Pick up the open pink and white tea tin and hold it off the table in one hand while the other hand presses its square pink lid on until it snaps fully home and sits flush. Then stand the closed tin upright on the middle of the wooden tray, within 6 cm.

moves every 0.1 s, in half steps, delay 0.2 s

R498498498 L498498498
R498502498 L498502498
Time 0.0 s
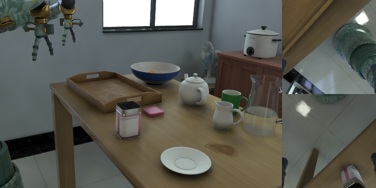C519 R423544473500600500525500597083t500451596i500549597e392509419 L422546561500600500475500403083t500550596i500451597e378521602

R498510498e506526502 L498510498e504512500
R498522498e508548501 L498522498e506528498
R498534498e510558501 L498532498e506540500
R498542498e510564501 L498540498e506548498
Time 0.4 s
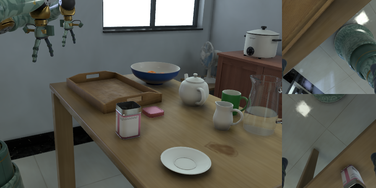C519 R423547473500600500526500597083t500450596i500549597e393514419 L422550561500600500475500403083t500550596i500451597e378524602

R496550498e512572501 L496548500e506558498
R496558500e510574499 L496556500e504562498
R498558500e510570499 L498558498e506560498
R498550498e510562499 L498550498e506554498
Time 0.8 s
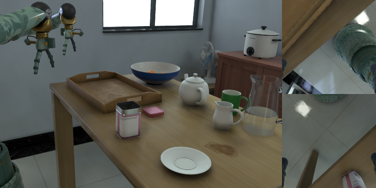C519 R423558473500600500526500597083t500450596i500549597e395529419 L422559561500600500475500403083t500550596i500451597e379537602

R498546498e508560500 L498546498e508554498
R498544498e510558501 L496544498e508554498
R498542498e510556501 L498542500e508552498
R496544498e510558499 L498544500e508554498
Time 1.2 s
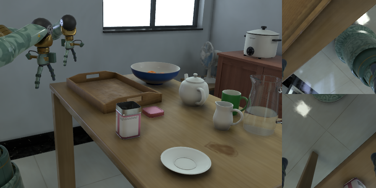C519 R423568473500600500526500597083t500450596i500549597e397542418 L422570561500600500475500403083t500550596i500451597e380549601

R496544500e510556501 L496544498e508554498
R498544500e510556501 L496542498e508554498
R498544498e510556501 L498542498e510554497
R498544498e510558499 L498544498e510556497
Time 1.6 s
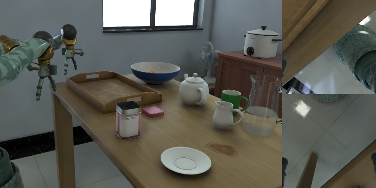C519 R423578473500600500526500597083t500450596i500549597e399554418 L422580561500600500475500403083t500550596i500451597e380562601

R496542498e510556501 L498542498e506550498
R496538500e510550501 L496538500e504542500
R496536500e510550501 L496536500e504538500
R498530498e512548501 L496530500e506536500
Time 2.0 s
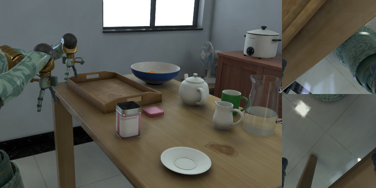C519 R423588473500600500526500597083t500450596i500549597e401566418 L422589561500600500475500403083t500550596i500451597e381573600

R498520498e508536501 L498520498e506526500
Re504520500 L498508498
hold
L496500500
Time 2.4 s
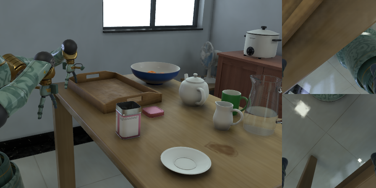C519 R423592473500600500526500597083t500450596i500549597e403573419 L422594561500600500475500403083t500550596i500451597e382579600

hold
hold
hold
hold
L500500498500500498500
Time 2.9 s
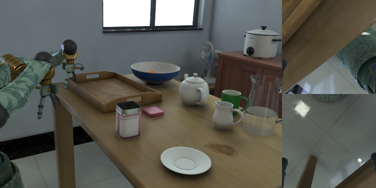C519 R423592473500600500526500597083t500450596i500549597e403573419 L422594561500600500475500403083t500550596i500451597e382580600

L504500496500498498500
L508500494498496496500
L511500491498496494500e510500497
L513502491498494492500e512502495
L517502489498494492500e512504497
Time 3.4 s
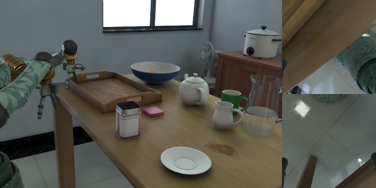C519 R423592473500600500526500597083t500450596i500549597e403573419 L424595560502600499477499403083t500550596i500451597e383579600

L521502487497494490500e516502495
L525500484497492488500e518500495
L527500484497492488500e522502493
L527498482497492488500e520502495
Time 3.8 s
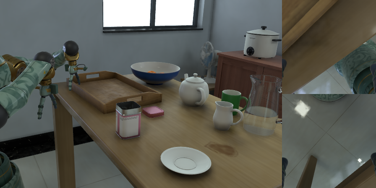C519 R423592473500600500526500597083t500450596i500549597e403573419 L428595558508600497481499402083t500550596i500451597e386580599

L529496482497490486500e522500493
L531494482497490484500e518494495
L533494482497492484500e518492495
L533492482499492482500e522492493
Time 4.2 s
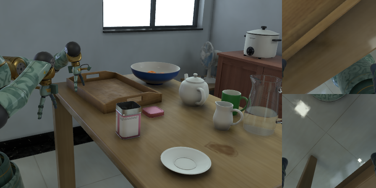C519 R423592473500600500526500597083t500450596i500549597e403573419 L435595554518598496488498401083t500550596i500451597e390581598

L533490482499490482500e522492493
L531488484499490482500e521492491
L531486488501492482500e518488493
L529486490501492484500e518488493
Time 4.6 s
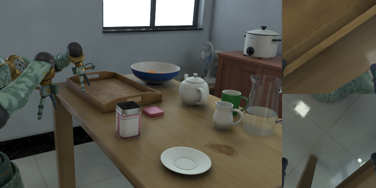C519 R423592473500600500526500597083t500450596i500549597e403573419 L444593550532595497495498400083t500550596i500451597e395578596

L527484490501490484500e518488493
L526484492501490484500e516488493
L524482493501492484500e514486493
L522482495501494484500e512486493
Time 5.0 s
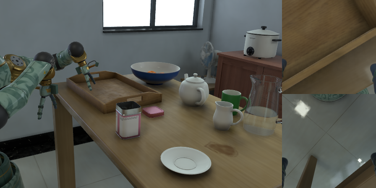C519 R423592473500600500526500597083t500450596i500549597e403573419 L451590548544590500502499400083t500550596i500451597e398575595

L520484497501494486500e510486495
L516486499501494488500e508490498
L512486501501494490500e508492496
L510488501501496492500e506494498
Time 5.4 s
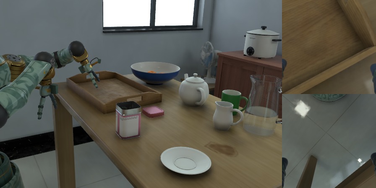C519 R423592473500600500526500597083t500450596i500549597e403573419 L456587548552586503506500400083t500550596i500451597e399572594

L508492500501496492500e504494498
L504494500
L500496498
hold
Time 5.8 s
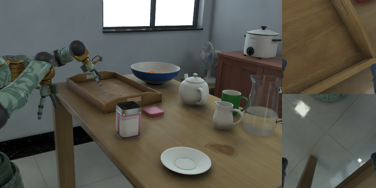C519 R423592473500600500526500597083t500450596i500549597e403573419 L458585548557582505510500400083t500550596i500451597e399571594

hold
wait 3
L496496498
hold
hold
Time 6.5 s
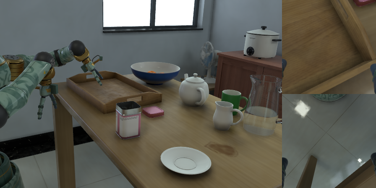C519 R423592473500600500526500597083t500450596i500549597e403573419 L458585548557582506510500400083t500550596i500451597e399571594

R498498498500500498500 L500498496500500498500
R508496498501496492500e498490494 L509498491500496498500
R522492495503492484500e493478488 L521500485502492498500
R534486492502488474500e491472487 L535502476502490498500
R540484492502484470500e489470485 L542502469502488496500e550506463
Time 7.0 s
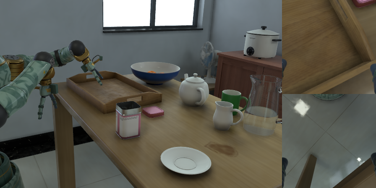C519 R425592473504600501524498597083t500450596i500549597e402571417 L460585547557582507512500401083t500550596i500451597e403572592

R544484491502482468500e489482485 L548502467502486496500
R544484491504484466500 L552502465502484494500
R544484491504484466500 L554504463502484494500
R544484491504484468500 L554504463502484494500
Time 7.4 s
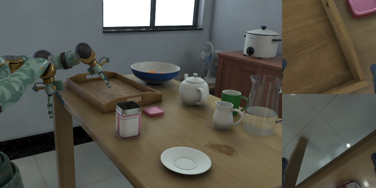C519 R434589472526597504511493599083t500450596i500549597e400566414 L470586541558580513521501402083t500550596i500451597e414573583

R544484491504484468500 L552502465502484496500
R544484491504484468500 L552502465502484496500
R544484491502484466500 L554504465502484494500
R544484491504484466500 L554504465502484494500e534494436
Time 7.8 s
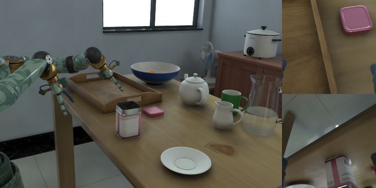C519 R445585470547587511497489599083t500450596i500549597e398568411 L482587533559578521533501406083t500550596i500451597e423574571

R544484491504482468500e491524491 L554504465502484496500e532490432
R544484491504482468500 L554504467502484496500
R544486491504484468500 L555512475502486494500
R544488493504484468500 L555520485502488496500
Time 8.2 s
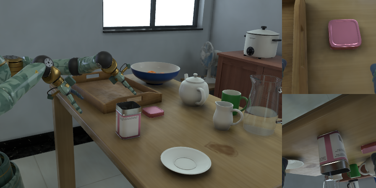C519 R456582468567571522480489597083t500450596i500549597e396572409 L496588525558576530545501411083t500550596i500451597e430573557

R544498495504484466500 L552530497500492496500
R544512499504484466500 L547536507500494498500
R540536506504484468500 L539540516
R537558510502484470500 L531536518
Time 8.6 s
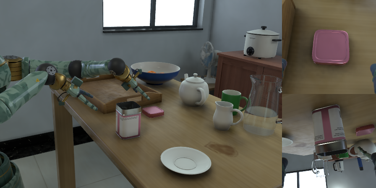C519 R465581467578555531468493594083t500450596i500549597e394578407 L506594524558574534551500414083t500550596i500451597e433574546

R529564512502488474500 L523530517
R519554511503490480500 L517522513
R508532505501494488500 L506510508
hold
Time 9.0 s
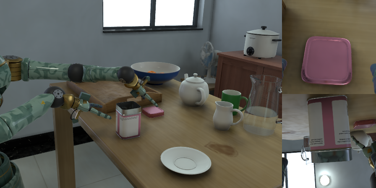C519 R473592470584537540457499590083t500450596i500549597e393589409 L514601527557574535552500414083t500550596i500451597e433576542

L496498500
hold
hold
hold
hold
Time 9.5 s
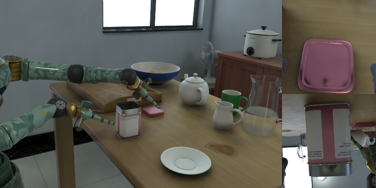C519 R474595470584534542455500590083t500450596i500549597e392590409 L514602528557574535552500414083t500550596i500451597e433576542

R496496502
L494498502
hold
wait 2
R514504507 L500508502
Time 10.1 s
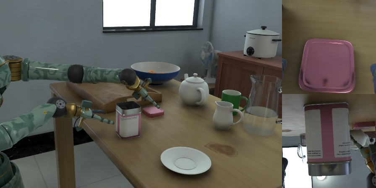C519 R474595470584534542455500590083t500450596i500549597e392590409 L514602528557574535552500414083t500550596i500451597e433576542

R533512514 L506520504
R541516519500498500500 L506524504500502498500
R539514520 L502522504
R537514520 L498520504
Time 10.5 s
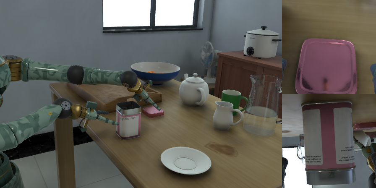C519 R480597473584534542455500589083t500450596i500549597e396591414 L516606528558574535551500414083t500550596i500451597e433578540

R535514520 L498518500
R531512518 L496516500
R525510514 L496514500
R515504509 L496508500
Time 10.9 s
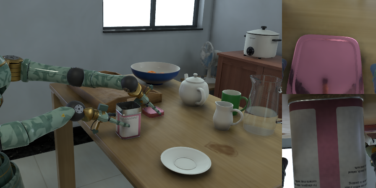C519 R489601477584534543455500589083t500450596i500549597e401590421 L516611529558574534551500414083t500550596i500451597e433580540

L494502500
hold
hold
hold
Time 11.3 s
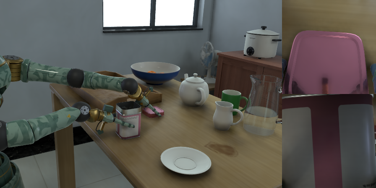C519 R490601478584534543455500589083t500450596i500549597e403590423 L516612529558574534551500414083t500550596i500451597e433580540

hold
Rt500505500i500495500 Lt500495500i500505500
hold
Rt500505500 Lt500495500i500505500
Rt500504500i500496500 Lt500497500
Rt500504500i500496500 Lt500484503i500526503
Ri500496500 Lt500466500i500552493
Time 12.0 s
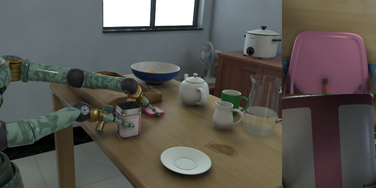C519 R490601478584534543455500589077t500456597i500543597e403590423 L516612529558574534551500414080t500545596i500454596e433580540

Rt500503500i500496500 Lt500453493i500566476
Rt500506501i500490501 Lt500453492
Rt500524500i500463496 Lt500452489i500563473
Rt500540493i500444480 Lt500453490
R496494500t500545489i500440472 L496486500
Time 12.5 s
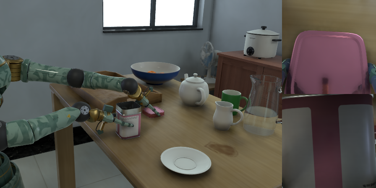C519 R490601478584534543455500589069t500460597i500540597e403590423 L516612529558574534551500414074t500543597i500457598e433580540

R496484500t500545487i500441470 L496466500
R496470500t500545486i500441469 L492440499500504500500
R494458504500498498500 L486414497500510500500e501460518
R489450513500492498500 L478406493502518498500
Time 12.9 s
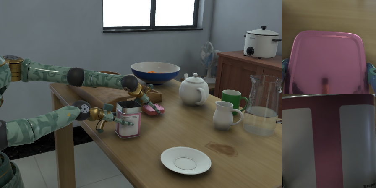C519 R490598478584535543455500589067t500461597i500539597e403588423 L516605529558574534550500414075t500542597i500456597e433578541

R481448523500486500500 L469410490504528496500
R478452531500482500500 L465416488504534496500
R476460536500478500500 L463422486504536496500i500566472
R476466538500476500500 L463424486504536496500
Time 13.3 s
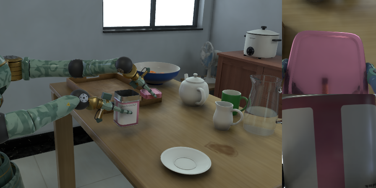C519 R487588483580534550447500585067t500462597i500540597e404582422 L511586526565572524533501406075t500541597i500456597e432571551

R474470538500476500500t500542487i500439468 L463424486504536496500e490470531
R474472538500478500500 L463424486504536496500e490472525
R474474538502478500500 L465424486504538496500e491474519
R474478538502476500500 L461428484504538498500
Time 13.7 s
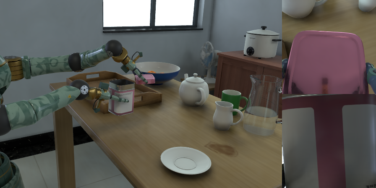C519 R482581492569535564432500573067t500463597i500541597e405577423 L503568523572569505503503400075t500541597i500456597e429566559

R474484538500476500500 L455436483504536498500
R474488536500478498500 L442450476504536496500
R474494536500478500500e507504518 L424470469504536496500
R476496534500480500500e507502518 L411486461504534496500
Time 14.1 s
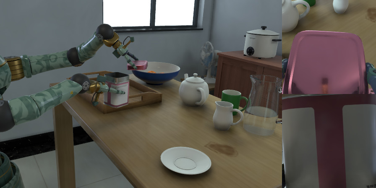C519 R478579499558534574421500562067t500463597i500541597e407576426 L494557519573567489479506402075t500541597i500455597e427562563

R480496529500482500500 L409496460504534496500
R483498521500486500500 L420500465502530498500
R487498515500490500500 L438502474502522498500
R491496509502494500500 L461502482502512500500
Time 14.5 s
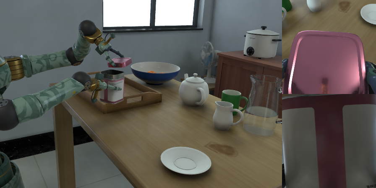C519 R474579506547535581413500550067t500463597i500541597e408577429 L475556510570566472455510411075t500541597i500455597e424563569

L481500491
R496498500
hold
hold
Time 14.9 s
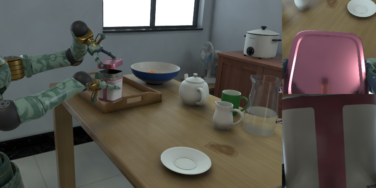C519 R473579507545534582413499549067t500463597i500541597e408578430 L472556509569566470452510413075t500541597i500455597e423563570

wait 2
R496498496 L500496496
hold
L498498498
hold
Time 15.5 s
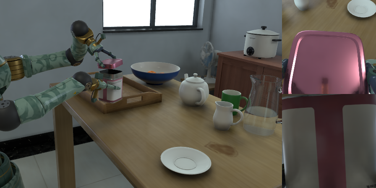C519 R473579507546534582413499549067t500463597i500541597e408578429 L472556509569566470452510413075t500541597i500455597e424563570

hold
L494508500496498502500
L490518503492496504500t500456490
L492520502
L496518500
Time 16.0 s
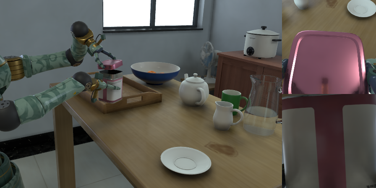C519 R473579507546534582413499549067t500463597i500541597e408578429 L471558509568566469453507412075t500541597i500455597e423565571

L500512500
L502506500
L506502502
L510500503
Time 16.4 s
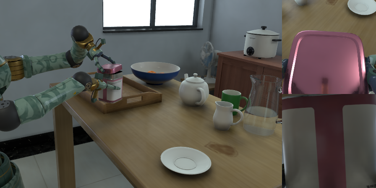C519 R473579507546534582413499549067t500463597i500541597e408578429 L472561509568566469453506412075t500541597i500455597e423566572

L506500502498500504500
L502502500495500510500
L500506498495500512500
L500508498497500512500
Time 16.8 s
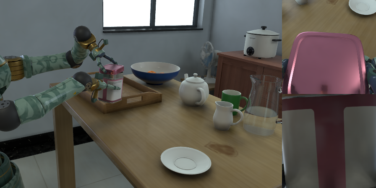C519 R473579507545534582413499549067t500463597i500541597e408578429 L473562510565568467453503412075t500541597i500456597e423567572

L496508498497500512500
L494508496497500512500
L494508496
L494508496
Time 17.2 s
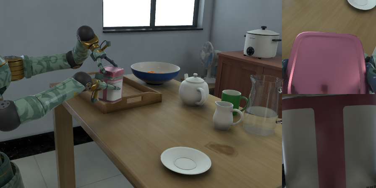C519 R473579507545534582413499549067t500463597i500541597e408578430 L473564510558574465453495412075t500541597i500455597e423567571

Li500567471
hold
R496496498
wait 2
L498504498
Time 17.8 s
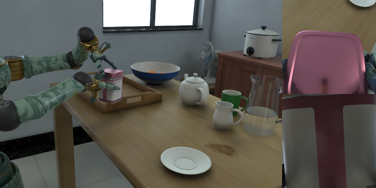C519 R473579507546534582413499549067t500463597i500541597e408578429 L473565510558574465453495412075t500541597i500455597e423568571

L498510498
L498514500
Ri500438467 L498516498t500458491i500568471e496502506
R496492498500500498500 L498516498e500502500
L496516498e500506500
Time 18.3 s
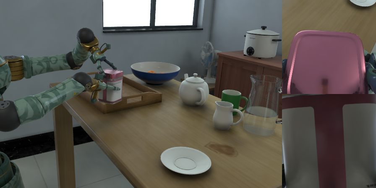C519 R473580507545534582413499549067t500463597i500541597e408578429 L473566510558573465453495412075t500541597i500455596e422568572

hold
Rt500542487i500439470 L498514498
L500514496
hold
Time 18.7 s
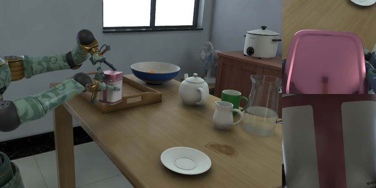C519 R473580507546535582413500549067t500463597i500541597e408578429 L472567510559573465453495412075t500540597i500454596e422568573

Li500569470
R496488498 Lt500456490i500566475
L500510498
L500502498
L498494498
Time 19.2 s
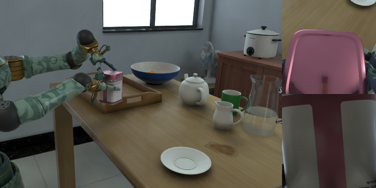C519 R473580507546534582413500549067t500463597i500541597e408578429 L472567510559573465453495412075t500540597i500454596e422568573

L498490496
L498488496
hold
L498496498
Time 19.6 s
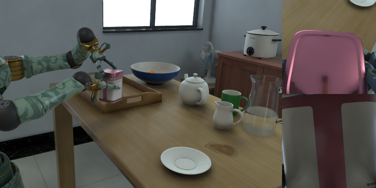C519 R473578507546534582413500549067t500463597i500541597e408577429 L472565509558574465453496412075t500540597i500454596e423567572

hold
L498496498
Rt500534493i500448484
Rt500512500i500480501
Rt500499500i500501500
Rt500497500i500503500
Rt500496500i500505500
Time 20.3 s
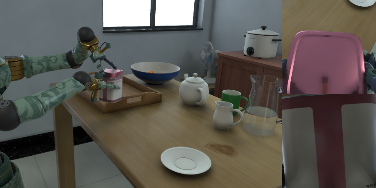C519 R473579507546534582413500549069t500462596i500542597e408577429 L472565509558574465453496412075t500540597i500454596e423567572

Rt500487499i500508500
Rt500489499i500506500
Rt500493499i500503500
Rt500500501
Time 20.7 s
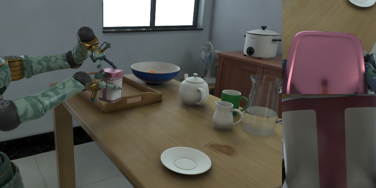C519 R473579507546534582413500549083t500449596i500551596e408577429 L473565509558574465453495412075t500540597i500454596e423567572

Rt500501501i500499501
R494498494 L498496502
R482494475 L507496518
R469486450 L514498537
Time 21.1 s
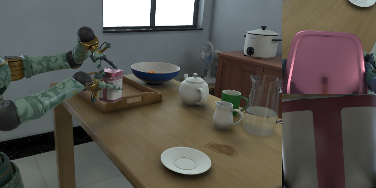C519 R472579506546534582413500549083t500450597i500550597e408577429 L473565510558574465453495412075t500540597i500454596e423567572

R457478429i500499500 L512498567500498500500
R453474419 L506498594500496500500
R458476430 L493498607502494500500
R469480448e471492460 L483500609504492500500
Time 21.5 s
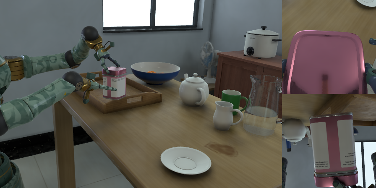C519 R464575491546534582413500549083t500450597i500549597e401578416 L475565526558574466454495411075t500540597i500454596e417568579

R484488473e485496481 L479500608504492500500
R493494490e498502498 L477498606502490500500
Re502500502 L477498606502490500500
L475498606504490502500
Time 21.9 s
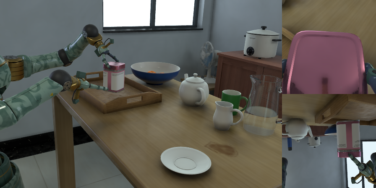C519 R461573486546534582413500549083t500450597i500549597e397577410 L472565547560574471460497409075t500540597i500454596e404569591

L472496604504488502500
L472498602502488500500
L476508602502490500500
L478520600502492500500
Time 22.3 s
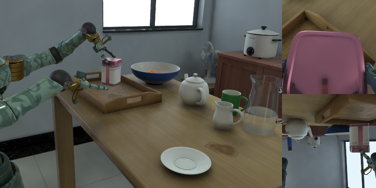C519 R461573486546534582413500549083t500450597i500549597e397576410 L467566570562575478467499406075t500540597i500454596e390568598

R498498498 L484538589502494500500
L487552573502496500500
L491556549
L494552528
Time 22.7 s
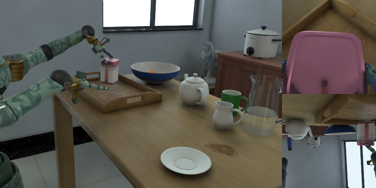C519 R461573486546534582413500549083t500450597i500549597e397576410 L463574589563576481472500404075t500540597i500454596e378566602

L497540512e492508502
L496528502
L498518496
L498514498
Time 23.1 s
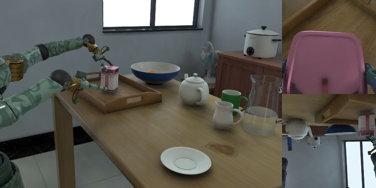C519 R461573486546534582413500549083t500450597i500549597e397576410 L463583593563575482472500404075t500540597i500454596e374566602

L498506498
hold
hold
hold
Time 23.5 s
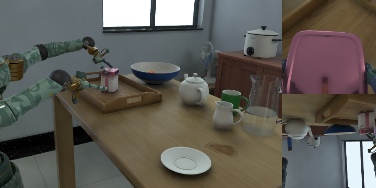C519 R461573486546534582413500549083t500450597i500549597e397576410 L463585593563575482472500404075t500540597i500454596e374566602

hold
L498498498
hold
hold
L498498498
L498496498
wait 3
Lt500467497i500552492
Lt500490501i500516503
Lt500501500i500499500
Lt500503500i500497500
Lt500506500i500496500
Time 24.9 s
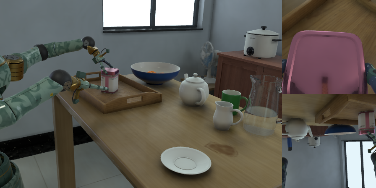C519 R461573486546534582413500549083t500450597i500549597e397576410 L463585593563576482472500404077t500542597i500453596e374566602

Lt500509499
Lt500507499i500499501
Lt500503500i500501501
L498494500
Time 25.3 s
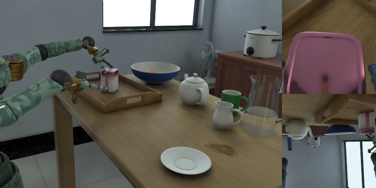C519 R461573486546534582413500549083t500450597i500549597e397576410 L463585593563576482472500404083t500551596i500449596e374566602

L496472502
L494446504t500499500
L482426507
L472416508i500501500
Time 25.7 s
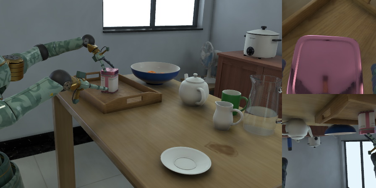C519 R461573486546534582413500549083t500450597i500549597e397576410 L462577594563576482472500404083t500550597i500450597e375566602

L470424508
L476442505
L486468501
hold
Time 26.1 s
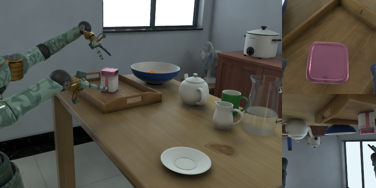C519 R461573486546534582413500549083t500450597i500549597e397576410 L457564596563576482472500404083t500550596i500451597e377566602

hold
hold
hold
hold
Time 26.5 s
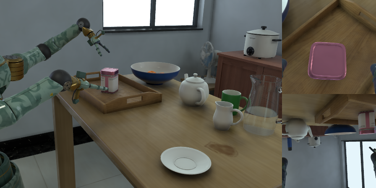C519 R461573486546534582413500549083t500450597i500549597e397576410 L457563596563576482472500404083t500550596i500451597e377566602

hold
hold
hold
hold
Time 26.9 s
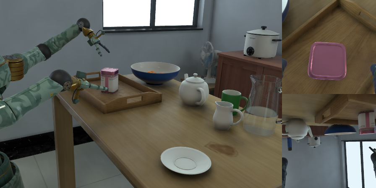C519 R461573486546534582413500549083t500450597i500549597e397576410 L457563596563576482472500404083t500550596i500451597e377566602

hold
hold
hold
hold
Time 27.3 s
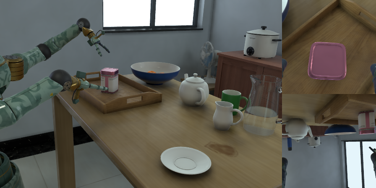C519 R461573486546534582413500549083t500450597i500549597e397576410 L457563596563576482472500404083t500550596i500451597e377566602

done
